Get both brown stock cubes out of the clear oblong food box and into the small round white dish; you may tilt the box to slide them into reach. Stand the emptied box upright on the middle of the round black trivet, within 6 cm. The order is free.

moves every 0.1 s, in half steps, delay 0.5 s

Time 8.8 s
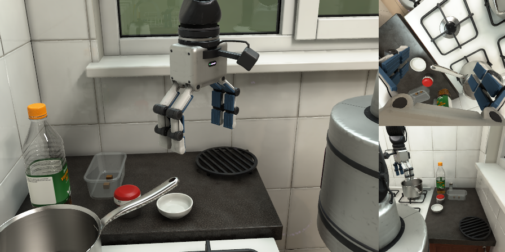C522 R505567402500600500434500425120e565448415

hold
R495502504499504503500
R489506514499510507496
R481510526497516512500
R472514536496524517495
R466516543495530519500
R464518548494534520495
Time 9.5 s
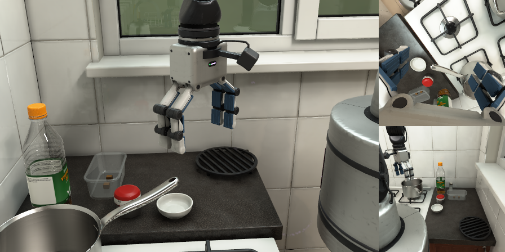C522 R505567402499600500433500426120e565448415

R465516550494534520500
R468514551495534518494
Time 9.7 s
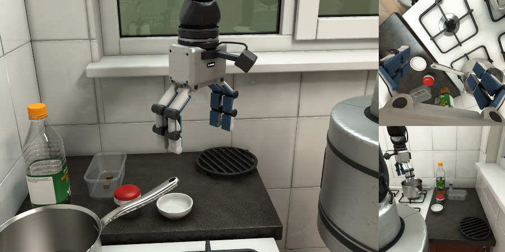C522 R503568404496600499429496429116e565448416

R470514550495536518500
R471516550494536516493
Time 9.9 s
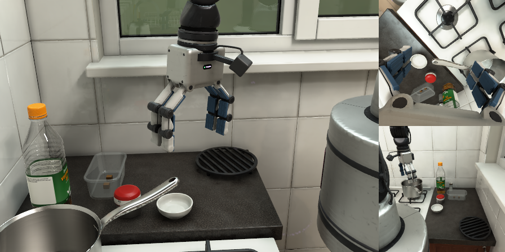C522 R500569407491600498425492435112e564448417

R473516549493538514500
R473514549493536514493
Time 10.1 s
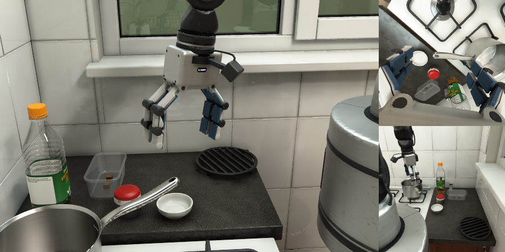C522 R497571412483599497418485445109e564448419

R473512549492538512500
R475512548491538510493
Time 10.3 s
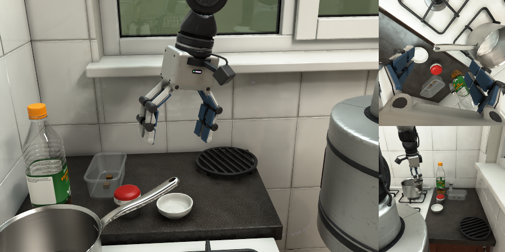C522 R493573419476597498412477458104e562449422

R473512549491538510500
R476514550491538510493
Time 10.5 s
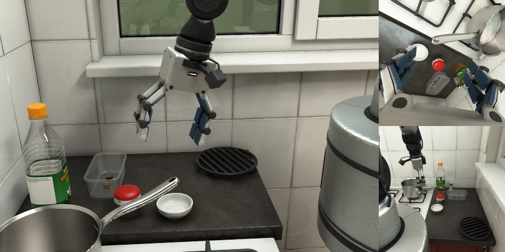C522 R490575424471596499409472471099e561450424

R476514550491538508500
R475514548489538509493
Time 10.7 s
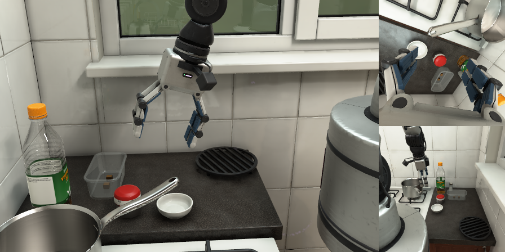C522 R488576427467594500407468481094e560450425

R475514548488538507500
R475514548488538507492
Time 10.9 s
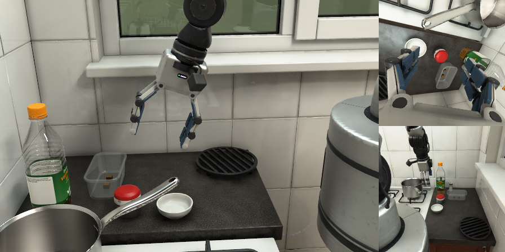C522 R485577432464593501407464495089e558451427

R475514548489538505500
R472514547490536507493
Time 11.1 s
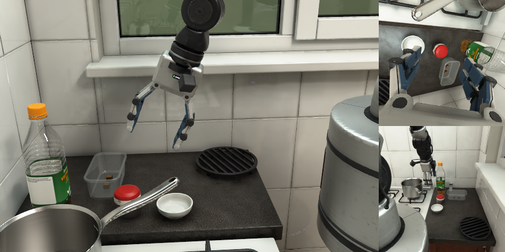C522 R483578437461592503408461508085e556453429

R472516547487536506500
R473516549487538506493
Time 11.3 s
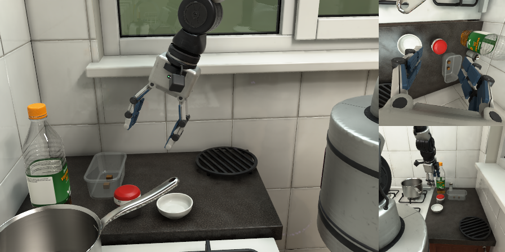C522 R480580442459591505412459522079e554454431

R471516550485538505500
R471518548485536505493
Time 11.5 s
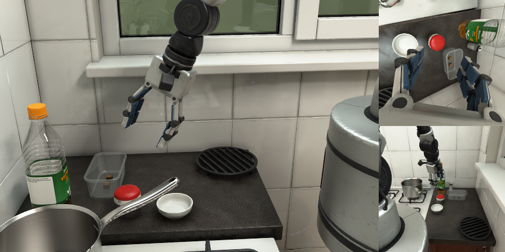C522 R477582448458590507418459539073e551457434

R468520547485536505500
R469522549485536505493
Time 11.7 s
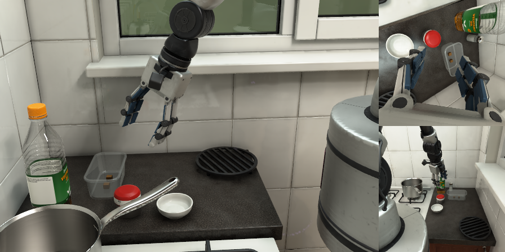C522 R474583451457590508423459548069e550458435

R468524547484536503500
R468526547484536503493
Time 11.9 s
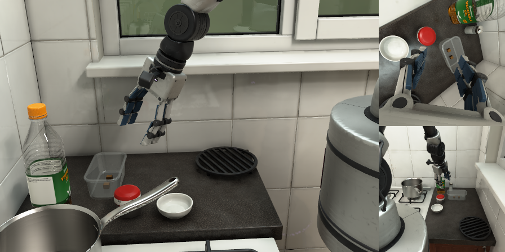C522 R472584457457590509431460560064e548460438

R465528546481536502500
R466532543481534502494
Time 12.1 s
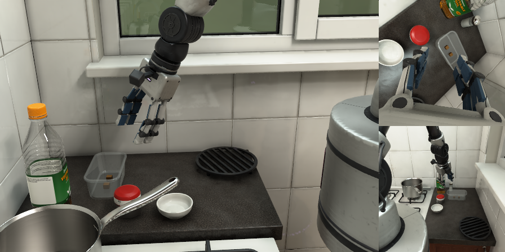C522 R468587463457590510442464573059e544465442

R467536540478534501500
R468540538478532499496
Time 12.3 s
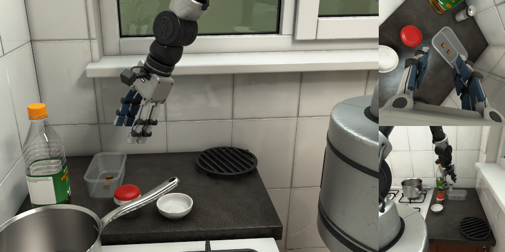C522 R465589467457590510452468582053e541468445

R471544534477532497500
R474546531477530497500
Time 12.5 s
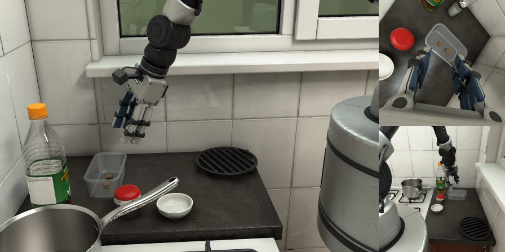C522 R461592472458590509463474589049e539472448

R480540524481524497500
R486528517487518499500
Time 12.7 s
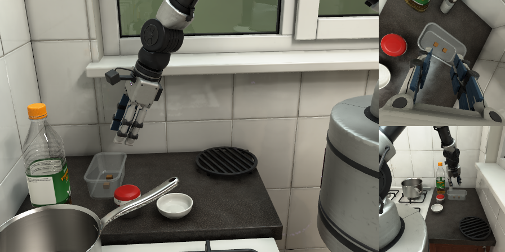C522 R458596476459591507474481595044e536477451

R492516508493510499500
hold
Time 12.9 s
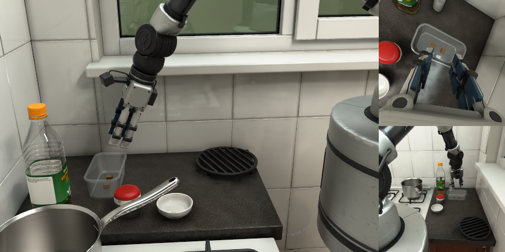C522 R455599479460592505482487598042e535480453

hold
R498498501501500502500
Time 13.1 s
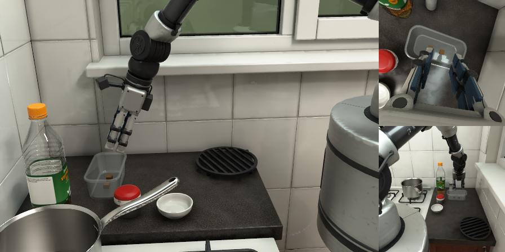C522 R453604482462593502493495600042e532487456

hold
R500500500
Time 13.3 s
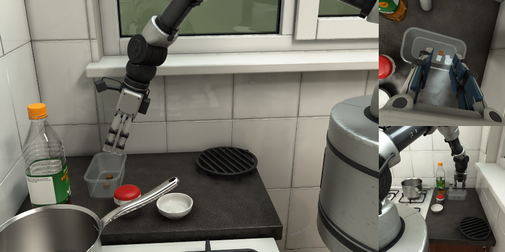C522 R452607484463593500499500600042e531492458

R500504500500500500483
R495520498
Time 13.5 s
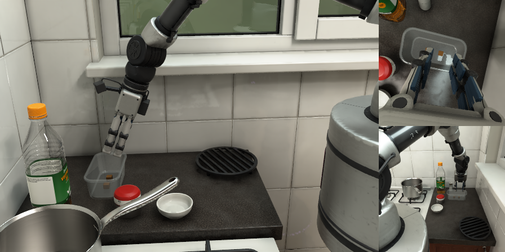C522 R451607484463593500499500600042e531492458

R488538499500502500500
R481558497
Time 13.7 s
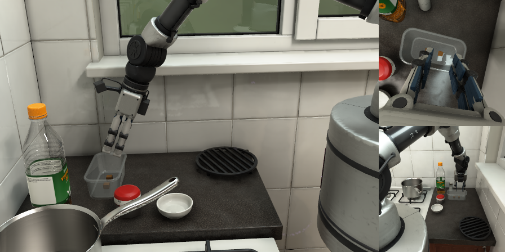C522 R451607484463593500499500600042e531492458

R480564498
R480564498
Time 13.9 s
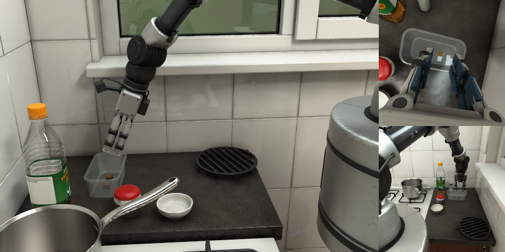C522 R451607484463593500499500600041e531492458

R482556499
R487544499
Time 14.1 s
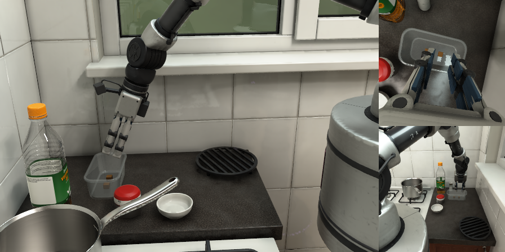C522 R450610484463593500499500600027e529496458

R491532500
R494514501
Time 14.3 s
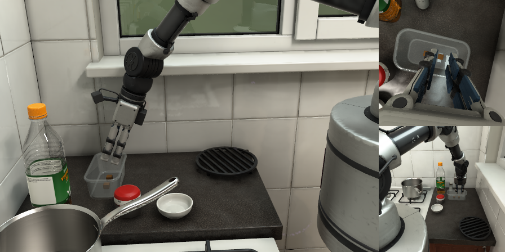C522 R448617483463593500500500600025e527502459

hold
hold
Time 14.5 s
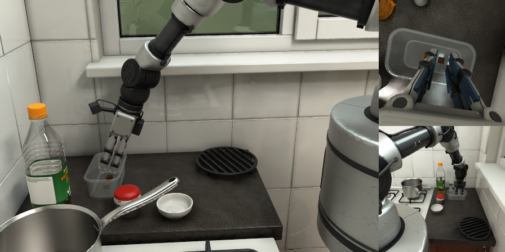C522 R447622483463593500500500600025e526505459

R500500500500500500487
hold
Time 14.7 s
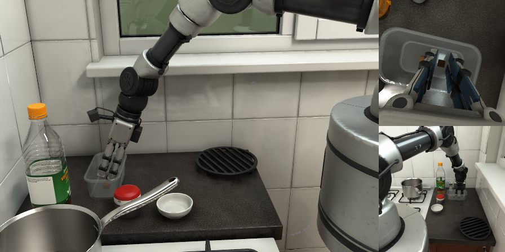C522 R445626483463593500500500600025e525510459

hold
hold
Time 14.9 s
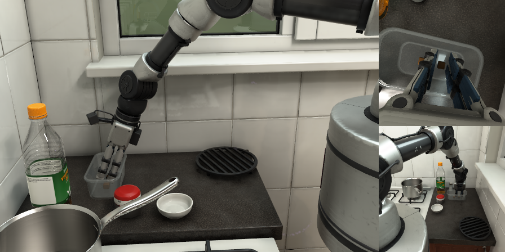C522 R445627483463593500500500600025e525512459

hold
hold
R506482499
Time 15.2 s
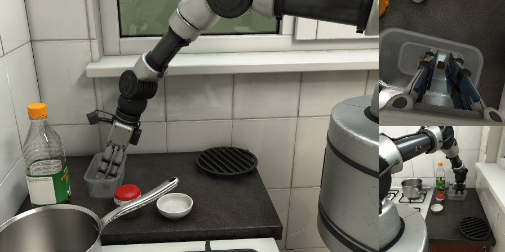C522 R445627483463593500500500600024e525512459

R513458501
R522426501
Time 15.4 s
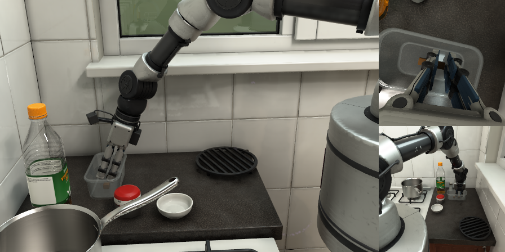C522 R445627483463593500500500600014e525512459

R533412496499500503500
R549410478498496505500
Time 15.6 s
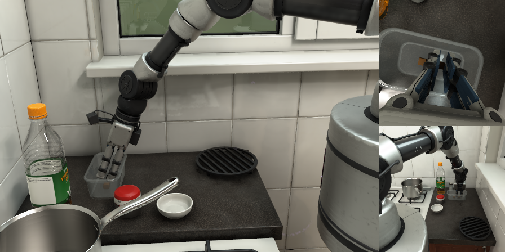C522 R445627483463593500500500600014e525512459

R566426456498494505500
R574454439498492505500
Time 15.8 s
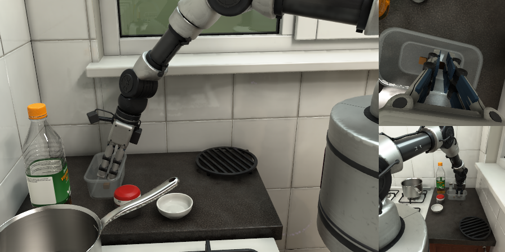C522 R446623483462593500500500600014e525508459

R574478430498492505500
R570496430495492502500
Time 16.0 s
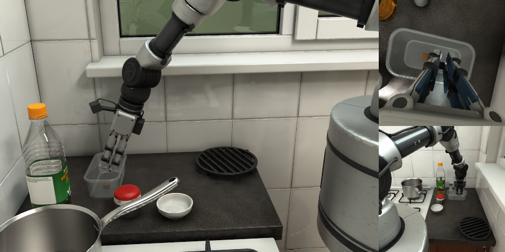C522 R449615483462592500500500600014e528499458

R568506431494494501500
R563514433494494501500
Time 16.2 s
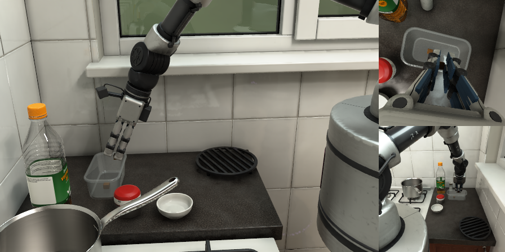C522 R453608481460592499498500600014e530493458

R560524432494494501500
R555530432493492503500
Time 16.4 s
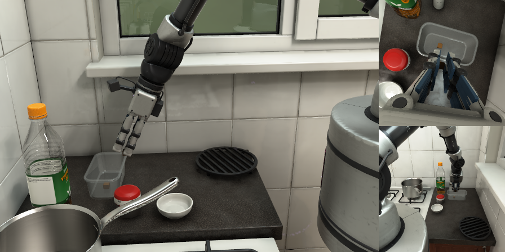C522 R463603472457590497495501600014e536480454

R553538436493492505500
R551544443499492507500
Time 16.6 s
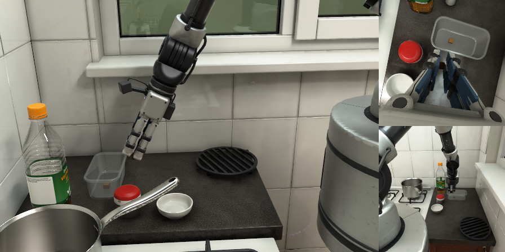C522 R468603467457590495494502600014e537478453

R547546453506494508500
R538538468510494507500
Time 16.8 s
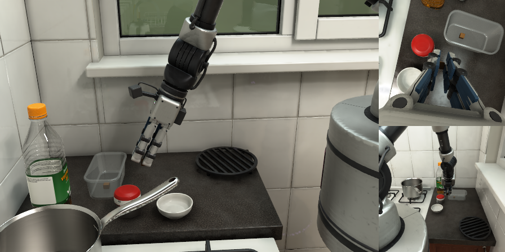C522 R474605461457590493492504600014e538475451

R528528484509496505500
R515514494505496502500
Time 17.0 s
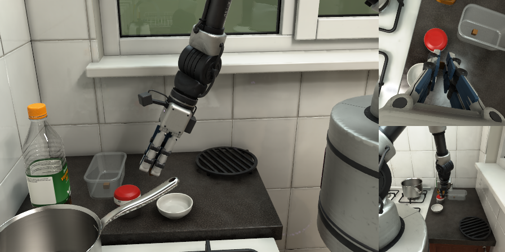C522 R481609452455589489489507599014e537475449

R506506499503498501500
hold
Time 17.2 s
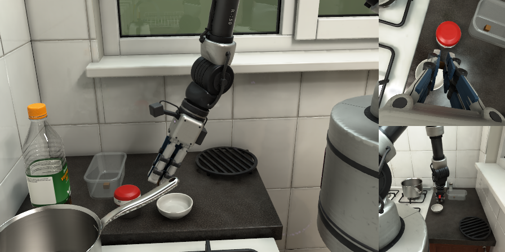C522 R485613448453588488487506599014e536477449

hold
R500514500
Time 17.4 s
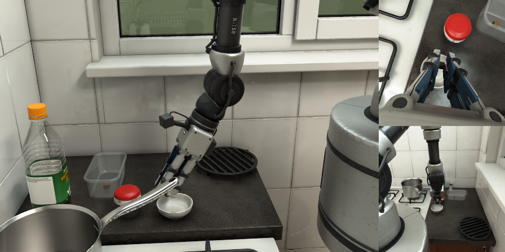C522 R488616445451587491485502599014e534479447

R500526500
R500534500
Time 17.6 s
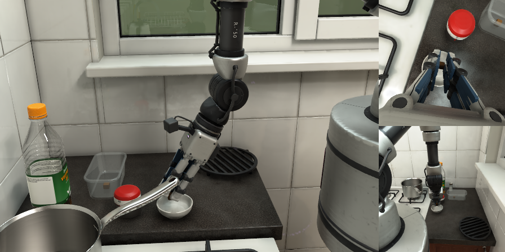C522 R490617445451587492484500599014e533481447

R498532501
R500526500
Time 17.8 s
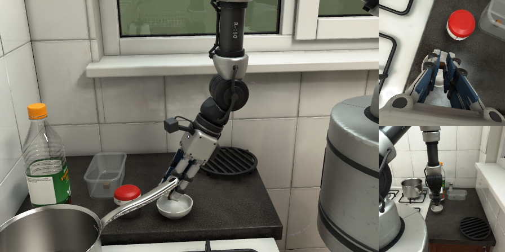C522 R490617445451587492484500599014e532481447

R500516500
hold
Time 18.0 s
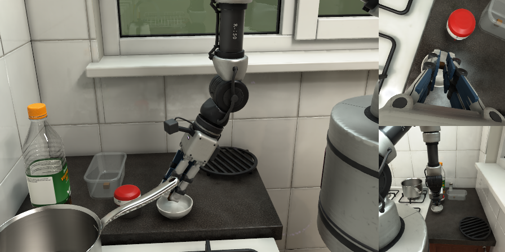C522 R490619445451587492484500599014e532481447

R502502499500502500508
hold
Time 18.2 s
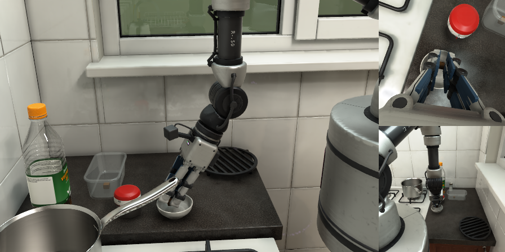C522 R489623445451587492484500599014e530486448

R500500500500500500500
hold
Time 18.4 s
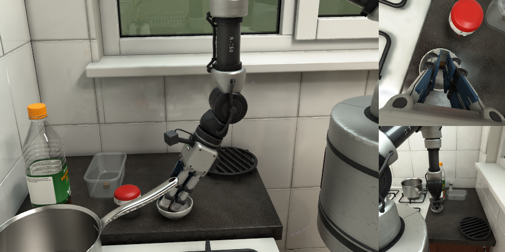C522 R489625445451587492484500599014e529488448

R500500500
hold
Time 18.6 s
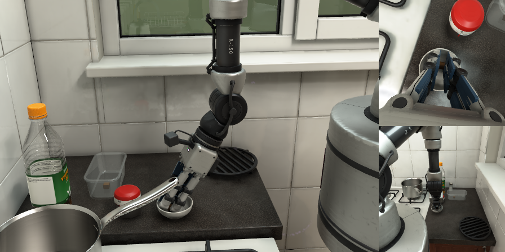C522 R489625445451587492484500599014e529488448

hold
hold
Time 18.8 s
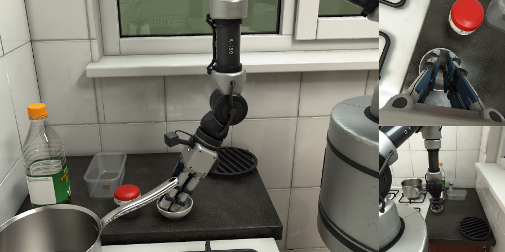C522 R489625445451587492484500599014e529488448

hold
hold
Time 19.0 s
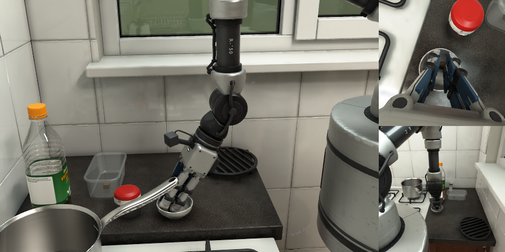C522 R489625445451587492484500599014e529488448

R500482500
R498462501
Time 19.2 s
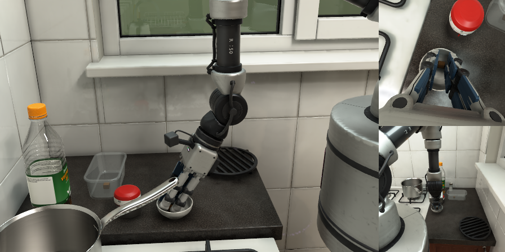C522 R489625445451587492484500599022e529488448

R487436510499502498503
R474426520500504496506
R451428537499506494500
R436444548501508493504
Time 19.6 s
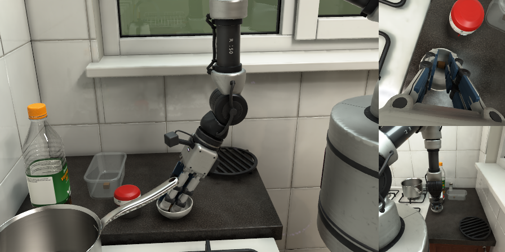C522 R489625445451587492484500599022e529487448

R429464557502510495500
R429476557503510497503
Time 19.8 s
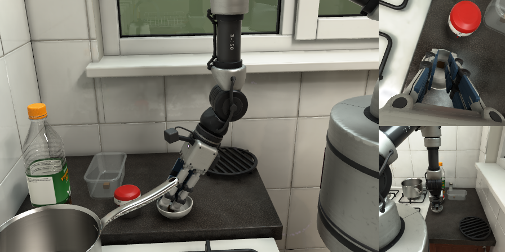C522 R489622445451587492484500599022e530485447

R434488553504508498500
R436492548503508501503
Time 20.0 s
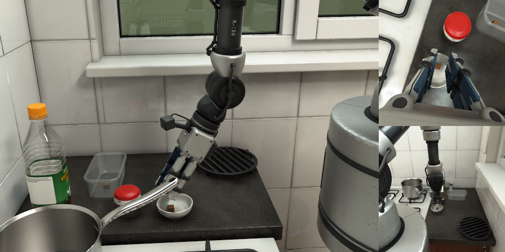C522 R486612447452588493486501599028e536476446

R440496542
R442502536500504500500
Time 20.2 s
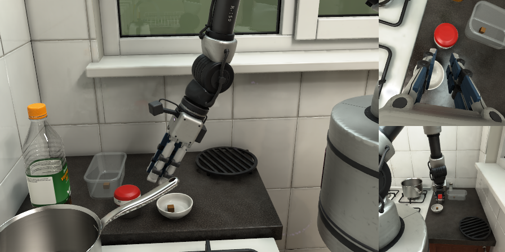C522 R479607453454589494489501599031e537474447

R445506533497504499500
R449510529497504497503
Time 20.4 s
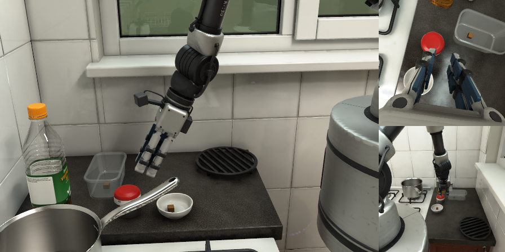C522 R474606457455589496491500600033e537475448

R457512527499504492500
R465514524500504489500
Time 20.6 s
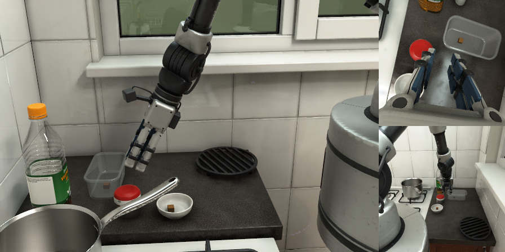C522 R466605463455589498495499600036e535479450

R476514519502504490500
R487512515501504493500
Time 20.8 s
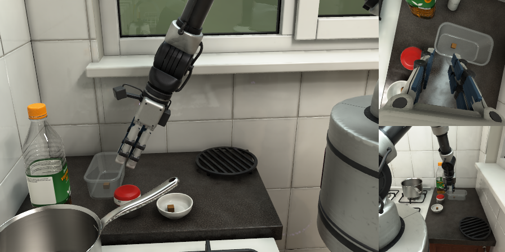C522 R462605466455589499495499600036e534480450

R493504510
hold
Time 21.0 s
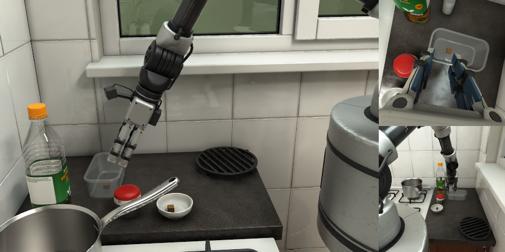C522 R456606469456590498496501600039e532484452

R500500500
hold
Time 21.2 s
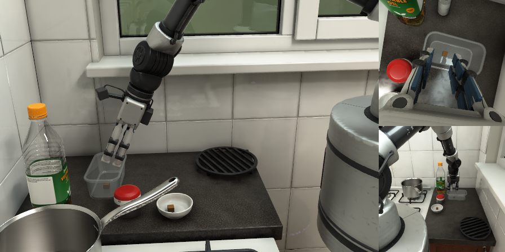C522 R452608471459591498498501600039e530488453

R499500498502500499500
R500500500
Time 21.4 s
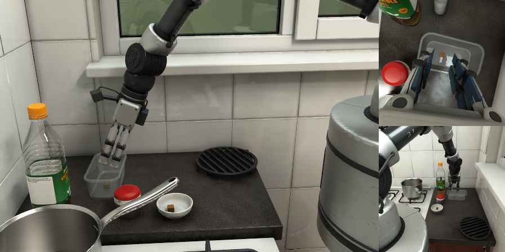C522 R451609473462593499499500600039e529492453

hold
hold
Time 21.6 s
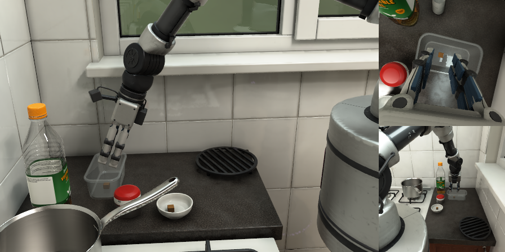C522 R451609474462593499499500600039e529492453

R497516499500500500486
R491532500
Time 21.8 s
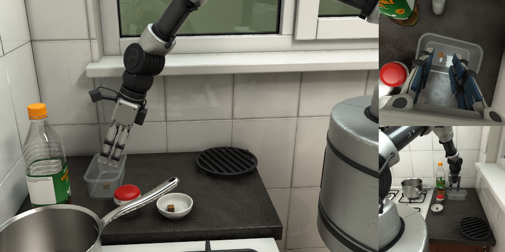C522 R451609473462593499499500600039e529492453

R487550499
R481556502
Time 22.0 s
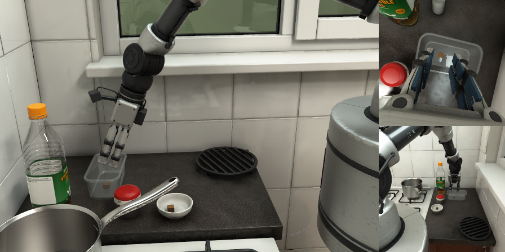C522 R450609473463593500499500600039e529492453

R483556501
R482550499499500503500
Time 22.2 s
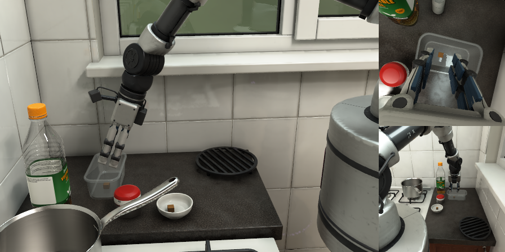C522 R450610473463593500499500600039e528492453

R488538499
R491528500
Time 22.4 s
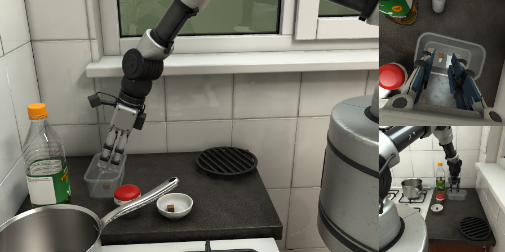C522 R449613473463593500499500600031e528494453

R494514501
hold
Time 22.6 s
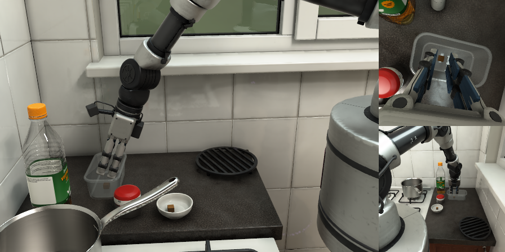C522 R448620474463593500499500600025e526500453

hold
hold
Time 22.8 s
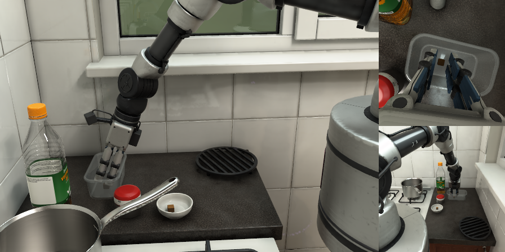C522 R446625473463593499499500600025e524507454

R500500500500500500487
hold
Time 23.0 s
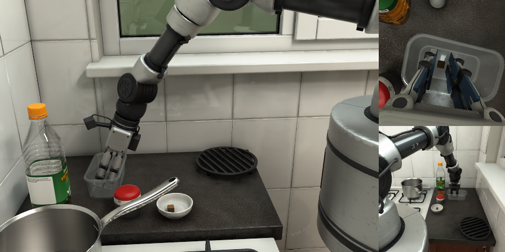C522 R445627473462593499499500600025e523508454

hold
hold
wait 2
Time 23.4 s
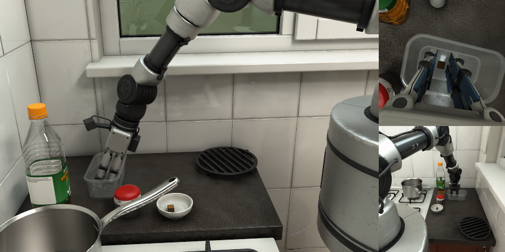C522 R445627473462593500499500600025e523509454

hold
hold
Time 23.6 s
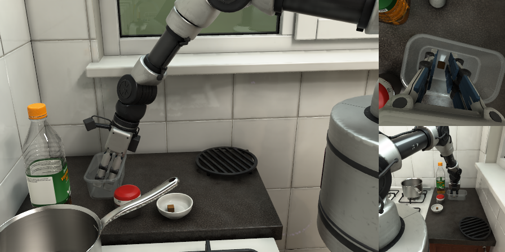C522 R445627473462593500499500600021e523509454

R506482499
R513460501
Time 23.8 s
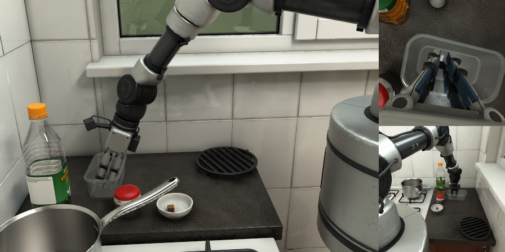C522 R445627473462593500499500600014e523509454

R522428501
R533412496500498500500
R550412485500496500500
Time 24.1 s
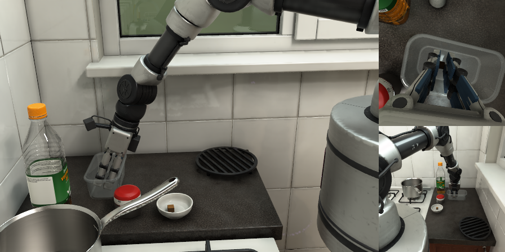C522 R445627473462593500499500600014e523509454

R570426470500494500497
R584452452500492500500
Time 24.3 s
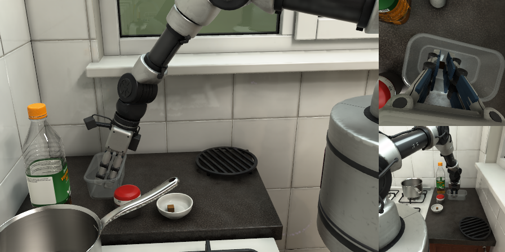C522 R446623473462592500499500600014e524505454

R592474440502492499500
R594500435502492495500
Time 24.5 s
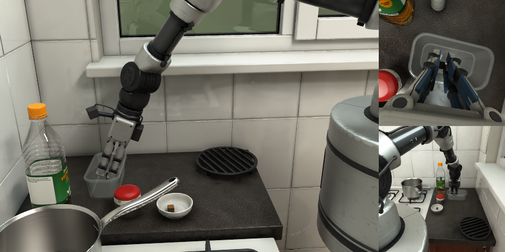C522 R449615473461592500499500600014e527496453

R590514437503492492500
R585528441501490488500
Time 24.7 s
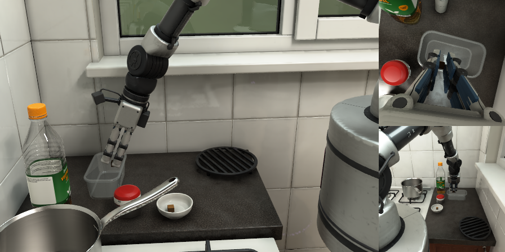C522 R456607471461592499497500600015e531486452

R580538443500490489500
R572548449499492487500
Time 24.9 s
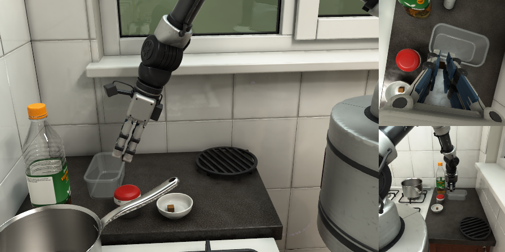C522 R462604466461592498495500600015e533481451

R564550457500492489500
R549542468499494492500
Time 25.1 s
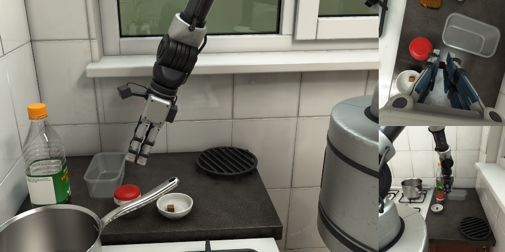C522 R472604460462593499492498600015e536475448

R537532480499496494500
R519518489
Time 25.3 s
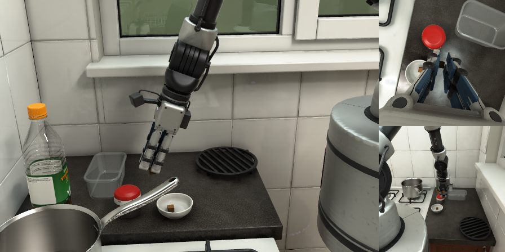C522 R482607453466594498488498599014e537473444

R508508494499498498500
hold
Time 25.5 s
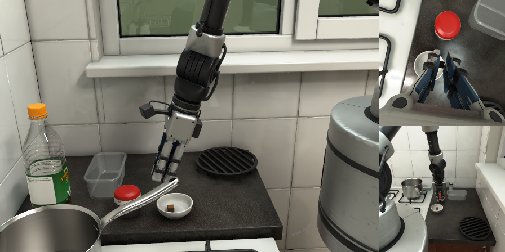C522 R487611449470595497486499599014e536474443

hold
hold
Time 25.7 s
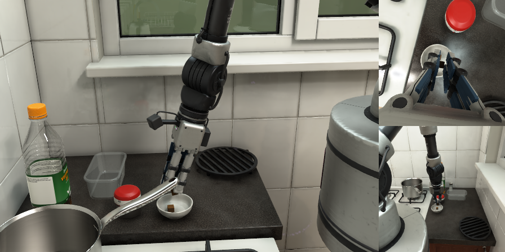C522 R492616446472596496484500599014e534476442

R500514500
R500526500
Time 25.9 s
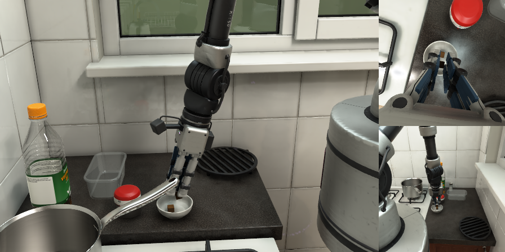C522 R493617445473596496484500599014e534477442

R503534501500502500500
R501532502
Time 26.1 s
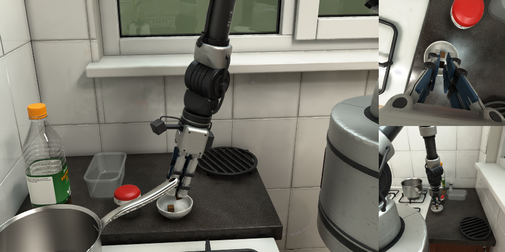C522 R493617445473596495483500599014e534477442

R500524500
R498514501
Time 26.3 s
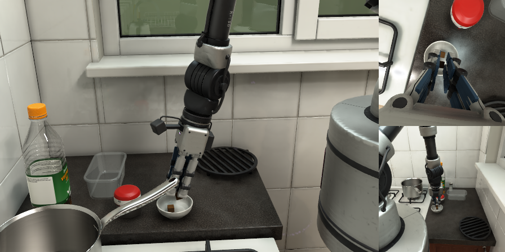C522 R493617445473596495483500599014e534477442

R498506501
R502502499500500500508
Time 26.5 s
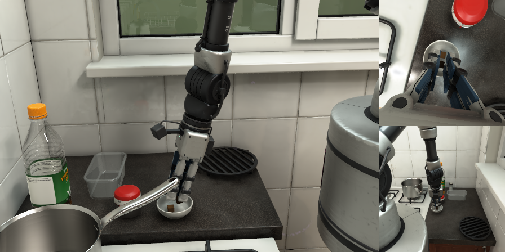C522 R493621445473596495484500599014e532480443

hold
hold
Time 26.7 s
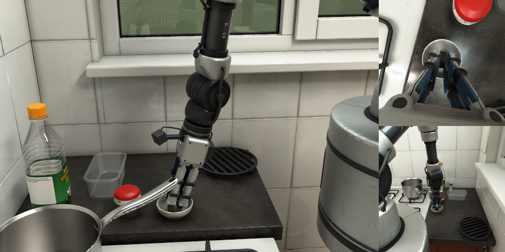C522 R493623445473596496484500599014e531482443

hold
hold
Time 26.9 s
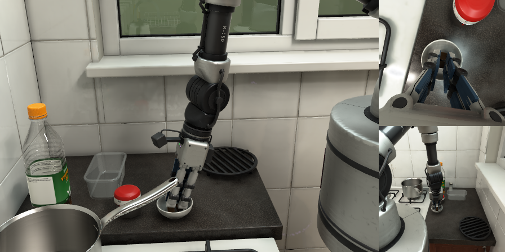C522 R493625446473596496484500599014e530483443

hold
R498482501501502502500
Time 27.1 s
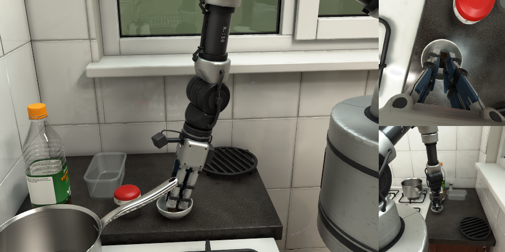C522 R493624445473596496484500599020e530483443

R496460502501508502500
R487446506499520503500
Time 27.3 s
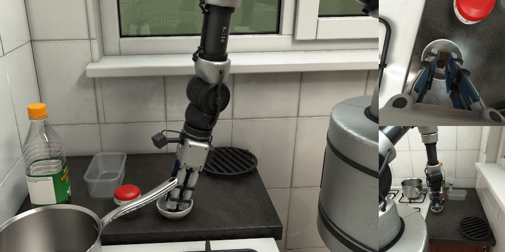C522 R493624445473596496484500599022e530483443

R479446511499530503510
R468454516498538505500
R462464519498540505519
R459474520496540506500
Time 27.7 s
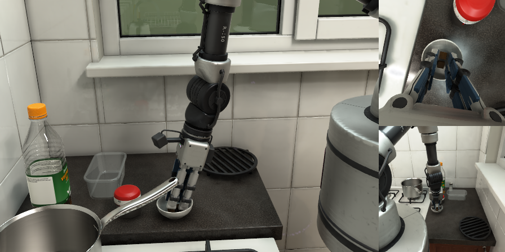C522 R493624445473596496485500599022e530482443

R458480518495538504517
R467486514495530504500
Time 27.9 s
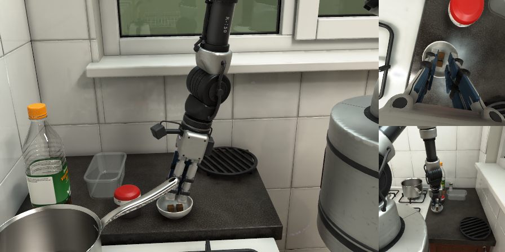C522 R492618446472596497490500600022e533478442

R476492510497520503500
R482494510497514503500
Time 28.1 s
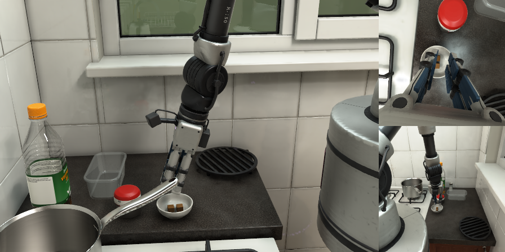C522 R488612448469595501507501600029e536474440

R482494510499514503500
R484496507498514501500
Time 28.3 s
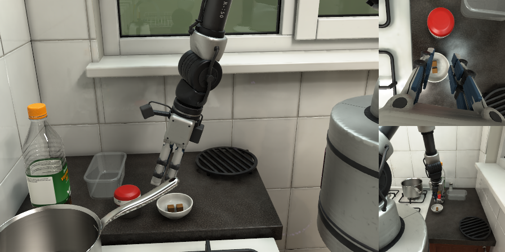C522 R484610450468595504521502598042e536473440

R478496510497520503510
R468494516498530505500
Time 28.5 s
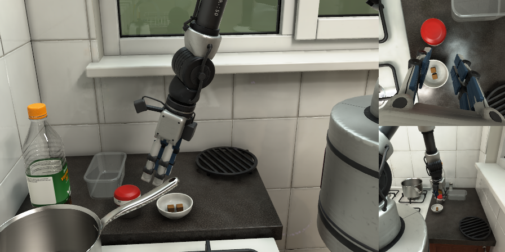C522 R481609451468594506529504596050e536473439

R461494521496538506519
R455494522498540505500
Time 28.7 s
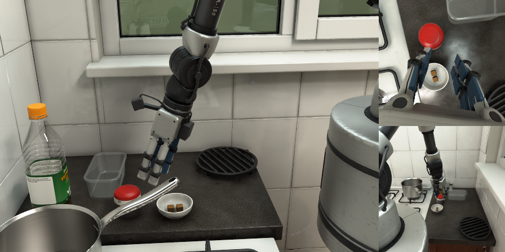C522 R480608452467594507534505594050e535474439

R457498521498540505518
R454498524498542505500
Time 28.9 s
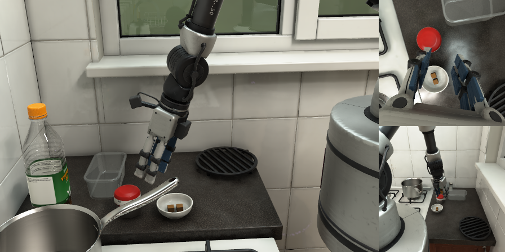C522 R478608453467594508539506592050e535474439

R457500526500540504515
R455500526502540504500
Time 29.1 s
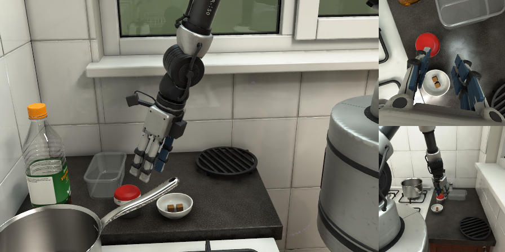C522 R475607454467594509547508588054e535475439

R459504527503540503515
R459506527503540503500
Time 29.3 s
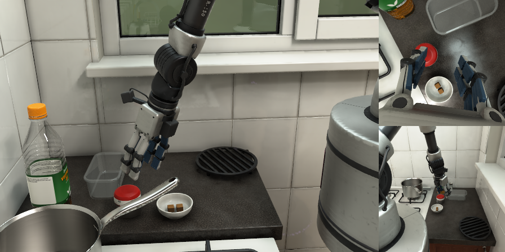C522 R471607456467593513559510580069e533476439

R462506528505540502515
R464508529506540499500
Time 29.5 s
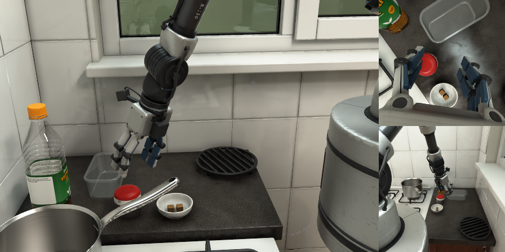C522 R467607458467593517570512571079e532479439

R467510525511540500516
R469512524513538499500
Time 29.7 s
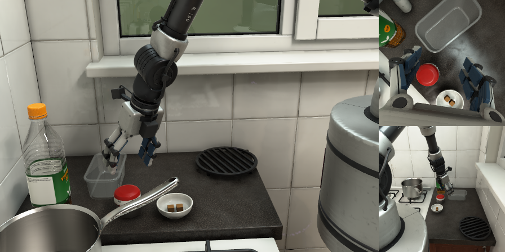C522 R461607462470592523581512557089e529483438

R470512522515536500500
R473512518515534500500
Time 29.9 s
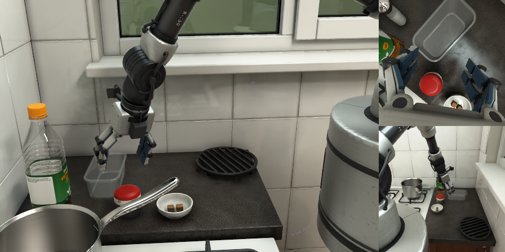C522 R458608464472592527587512548097e528485437

R476510510515530500500
R484506503513522501500
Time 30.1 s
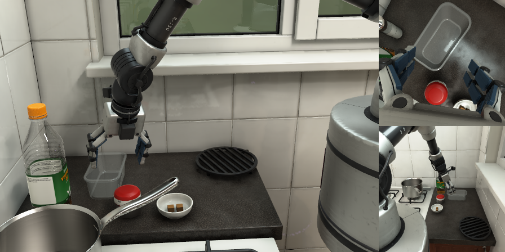C522 R454608467476592532593511536106e525490437

R491502500509512500500
R496500500
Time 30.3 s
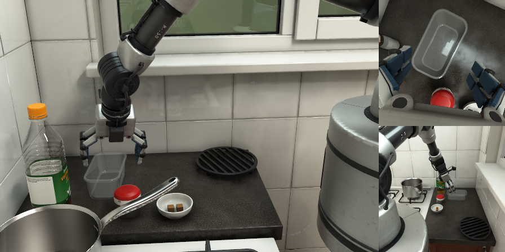C522 R451610469482590539597510523116e522496436

R498500501501500502500
R500502500
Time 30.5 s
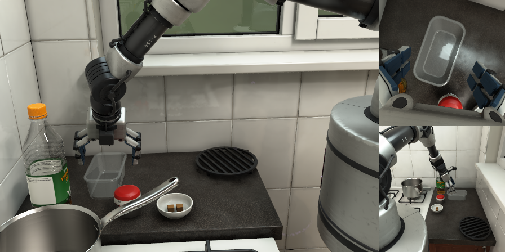C522 R449611471487588545599509511116e520503434

hold
R498502501
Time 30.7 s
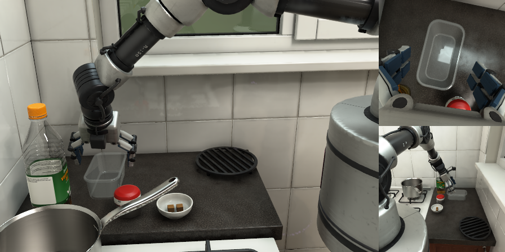C522 R446612472492586551600508501116e518510432

R497514508
R497530514
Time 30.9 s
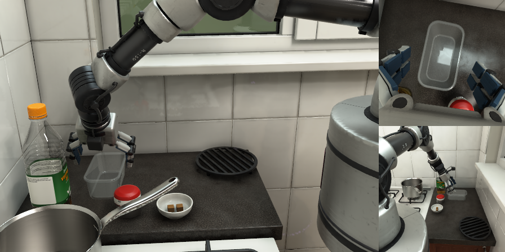C522 R446611472493585552600508501116e518510432

R496544521
R495550524
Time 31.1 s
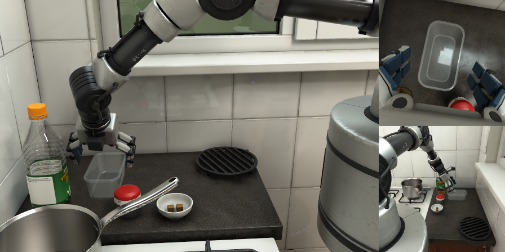C522 R446612472492585552600509500116e518510432

R497546523
R496534517
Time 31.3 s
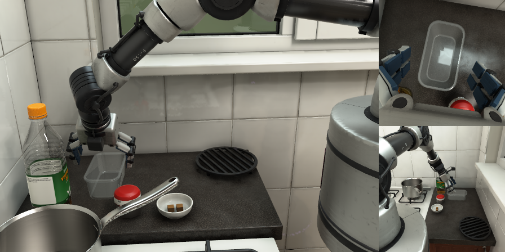C522 R446612472492585552600509501116e518511432

R498518510
hold
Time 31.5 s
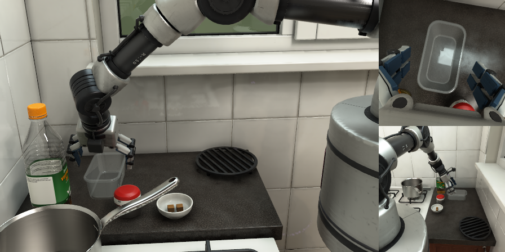C522 R446614473492585552600509500116e518513433

hold
hold
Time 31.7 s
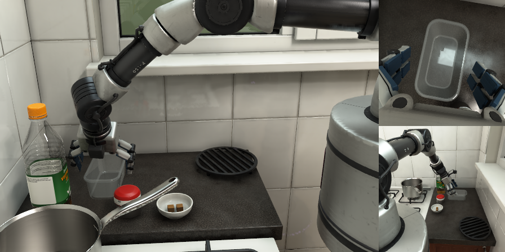C522 R445619475492585552600508501116e517518434

R499500498500500500466
hold
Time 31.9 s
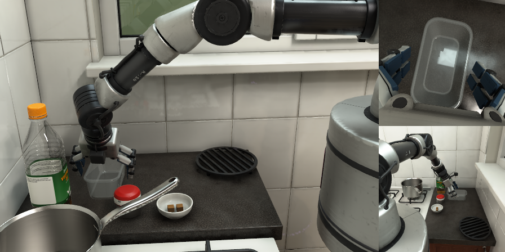C522 R445624478492585552600509500116e517523435

R500500500
hold
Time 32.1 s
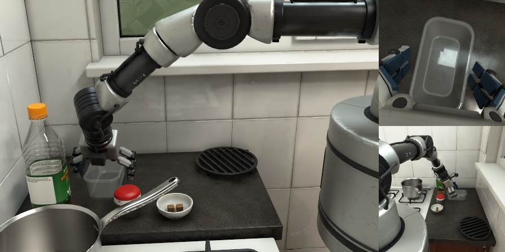C522 R445624478492585552600509501116e517523436

hold
hold
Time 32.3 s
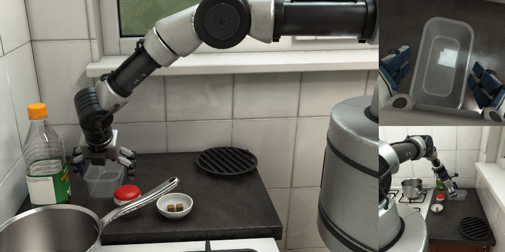C522 R445624478492585552600509501116e517523435

hold
hold
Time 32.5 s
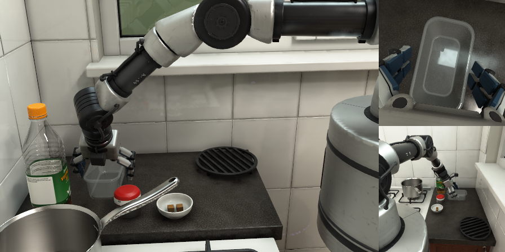C522 R445624478492585552600509501108e517523435

R500500500500500500491
hold
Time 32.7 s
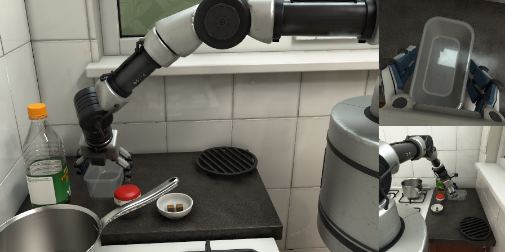C522 R445624478492585552600509501090e517523435

hold
hold
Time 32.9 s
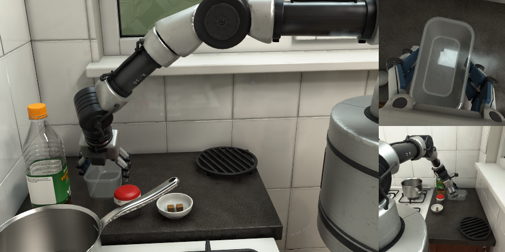C522 R445624478492585552600509501089e517523435

hold
R500480500501498502500
R503456501501494502500
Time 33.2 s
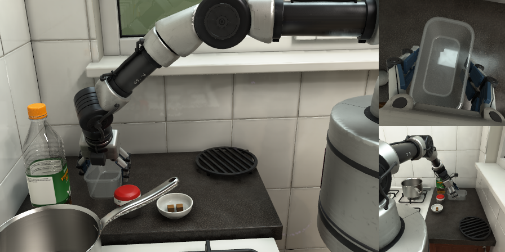C522 R445624478492585552600509501089e517523435

R518430507500488500500
R540420515499482498500
R553432527497472497500
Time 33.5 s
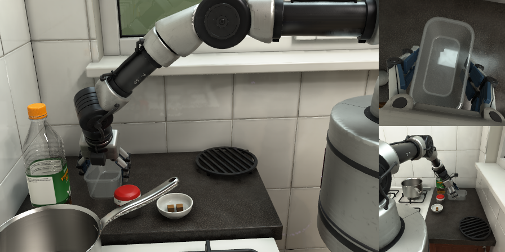C522 R445624478492585552600509501088e517523435

R558450533495466493500
R556472532494462492500
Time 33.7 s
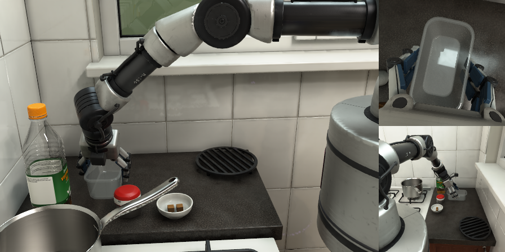C522 R445623478492585552600509501088e517521435

R546478530493460494500
R541484528494460496500
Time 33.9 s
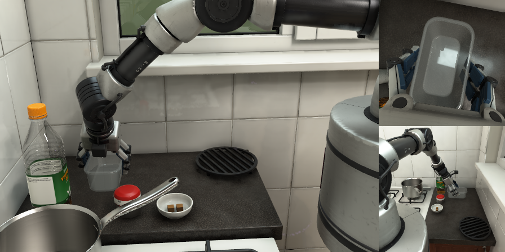C522 R446617478489585552599510505088e518512436

R538486527495462498500
R538490523495462498500
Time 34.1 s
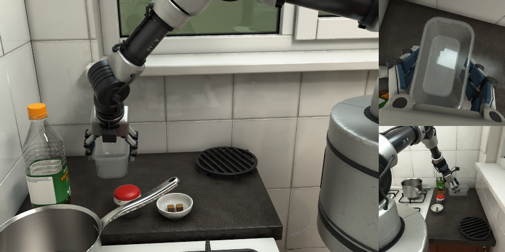C522 R453608481483586549598509518088e524495440

R540490522495460498500
R542492521496460500500
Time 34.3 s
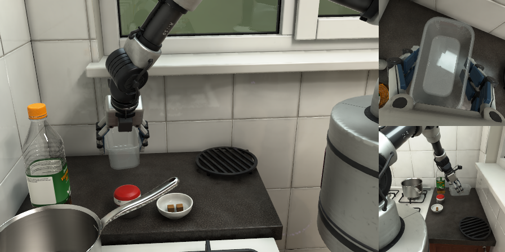C522 R457606484480587546596507528088e525491442

R546494521496460502500
R554498518496460502500
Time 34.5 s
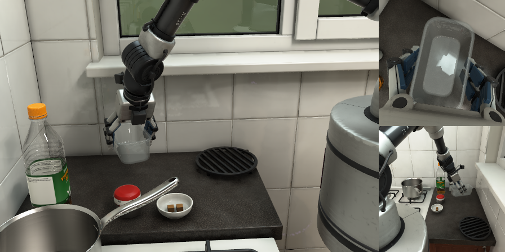C522 R462603487474588539589507544088e531484447

R562500517499462503500
R574504515500464504500
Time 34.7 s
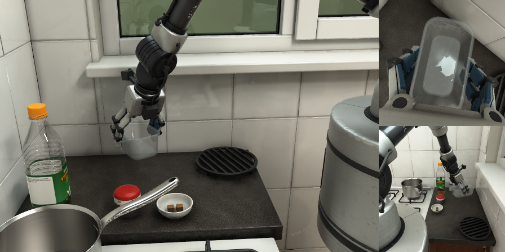C522 R466603490469589534582507556088e534480451

R580506518503468507500
R591514519505474507500
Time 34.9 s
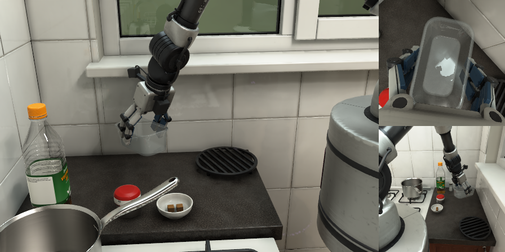C522 R470602492464589528573508567088e538477455

R605520520505482507500
R612526521504492505500
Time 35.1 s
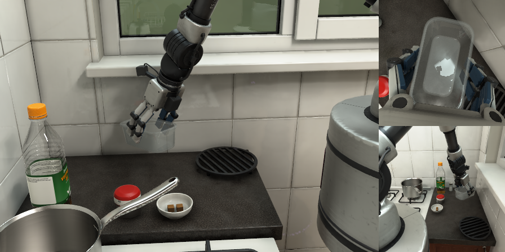C522 R476601494460589522563510577088e542475459

R614530522503502503500
R608534523503512501500
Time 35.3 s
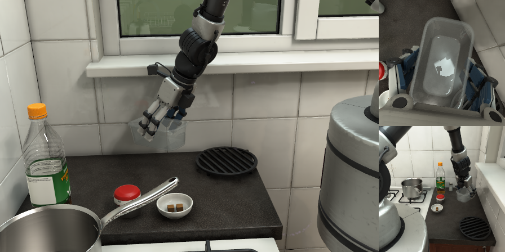C522 R483602495456588516553511584088e546473464

R604536522502520499500
R588532521502522499500
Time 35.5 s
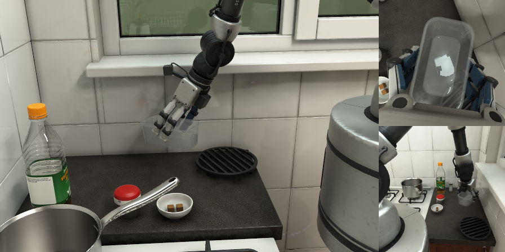C522 R490602497453587515547510588088e549473466

R564524518501520497500
R536514513501514497500
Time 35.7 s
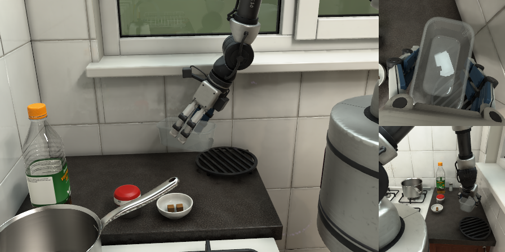C522 R501605499450586514543510590088e553472471

hold
hold
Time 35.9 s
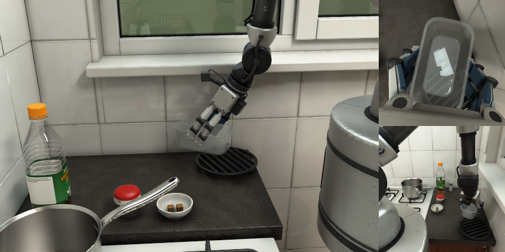C522 R515609502450585518548510587088e559475479

hold
R500498500
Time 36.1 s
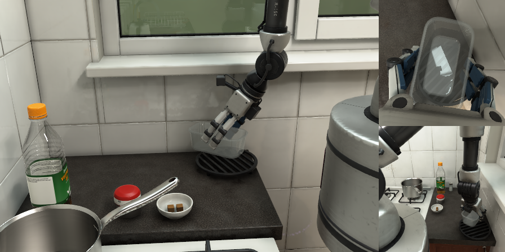C522 R524612504452585522554509583088e561477482

R500502500
R502512499
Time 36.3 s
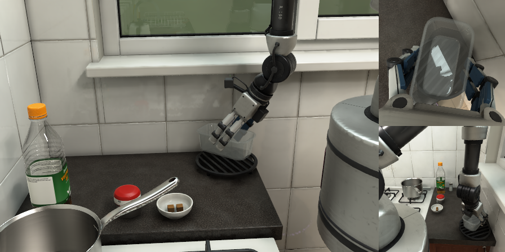C522 R526613505453585524557509581088e561477483

R500522500499500503500
R500524500
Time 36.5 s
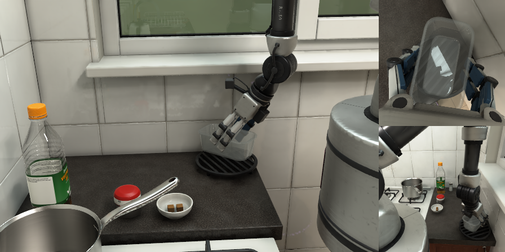C522 R527613505454585524558508581088e561477483

R502524499
R499516498
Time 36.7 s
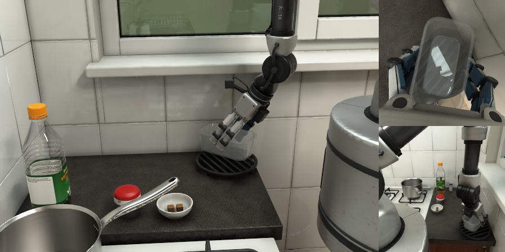C522 R527613505454585524558508581088e561477483

R499510498
R500504500
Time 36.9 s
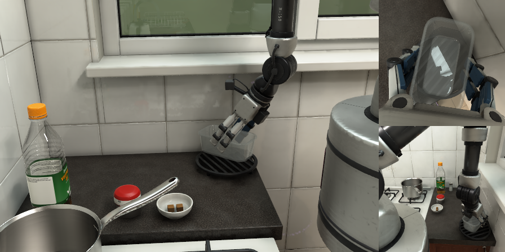C522 R527616505453585524558509581088e561479484

hold
hold
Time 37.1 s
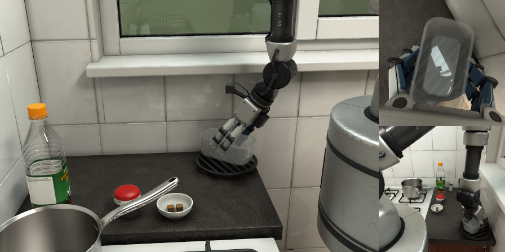C522 R527617505453585524558510581088e561481485

hold
R500500500500500500517
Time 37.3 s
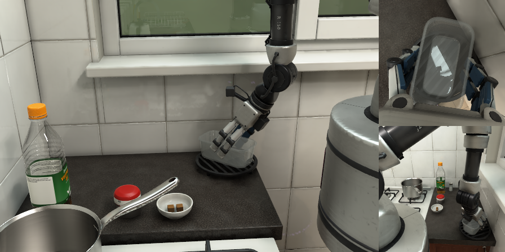C522 R527619505453585524558510581088e560483486

hold
hold
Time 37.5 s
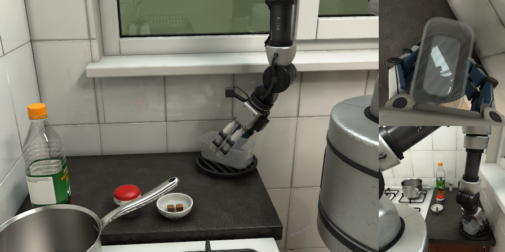C522 R527619505453585524558509581088e560483486

hold
hold
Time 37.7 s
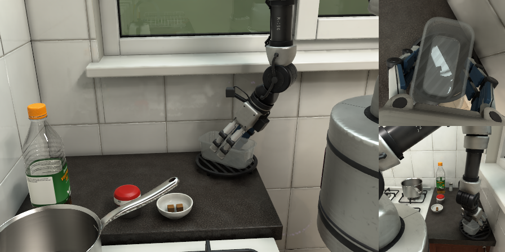C522 R527619505453585524558509581088e560483486

hold
R500496500
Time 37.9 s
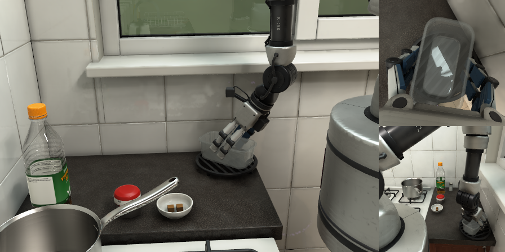C522 R527619505453585524558509581096e560483486

R500482500502500499500
R500462500
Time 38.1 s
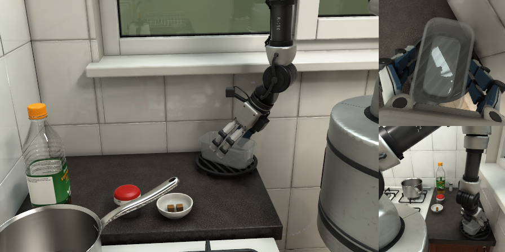C522 R527619505453585524558509581105e560483486

R505436496
R512418493
R520412491
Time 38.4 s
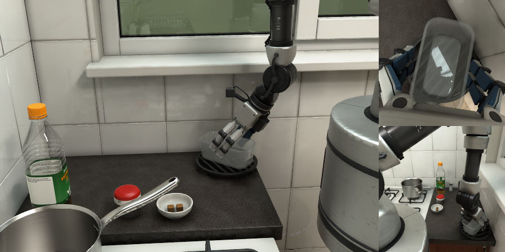C522 R527619505453585524558509581106e560483486

R526420489
R524440490498500501500
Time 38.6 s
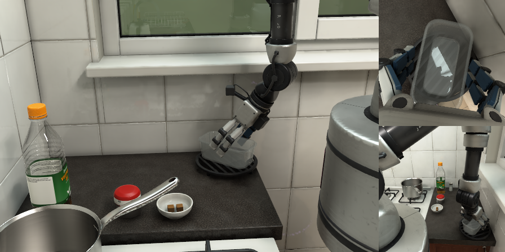C522 R527617505453585524558509581106e560482486

R516460493
R507480497
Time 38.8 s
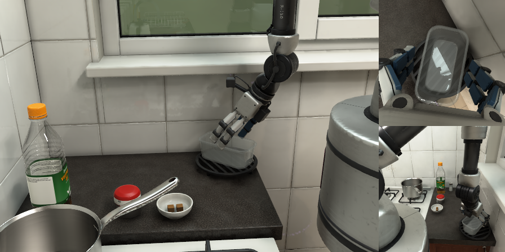C522 R527610505453585525558508581106e562476483

hold
hold
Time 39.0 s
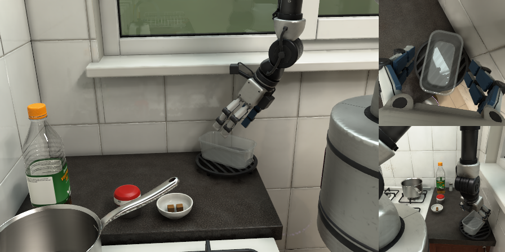C522 R530601504453585525558508581106e566468478

hold
hold
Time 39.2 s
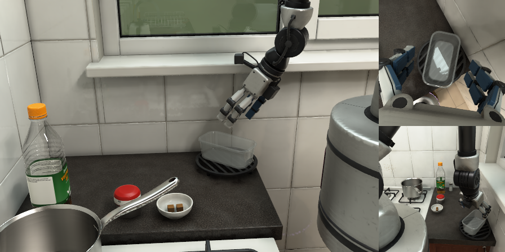C522 R532595502453585524558509581106e572460472

hold
hold
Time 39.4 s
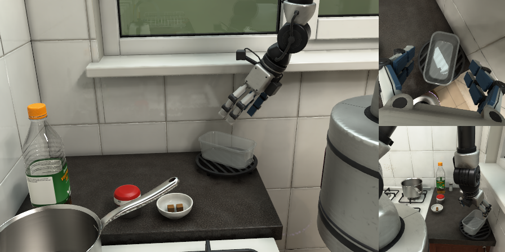C522 R533594502453585524558509581106e573459472

hold
hold
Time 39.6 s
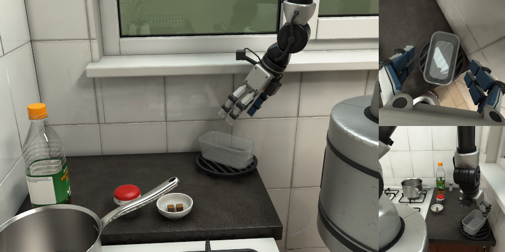C522 R533594502453585524558509581106e573459472

hold
hold
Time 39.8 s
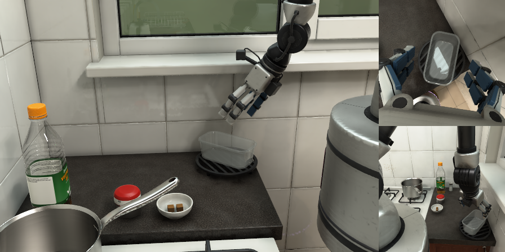C522 R533594502453585524558509581106e573459472

hold
hold
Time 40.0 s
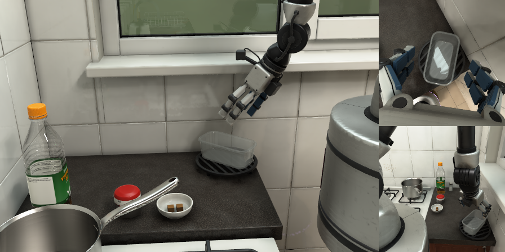C522 R533594502453585524558509581106e573459472

hold
hold
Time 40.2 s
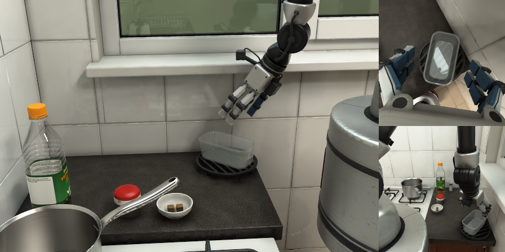C522 R533594502453585524558509581106e573459472

done
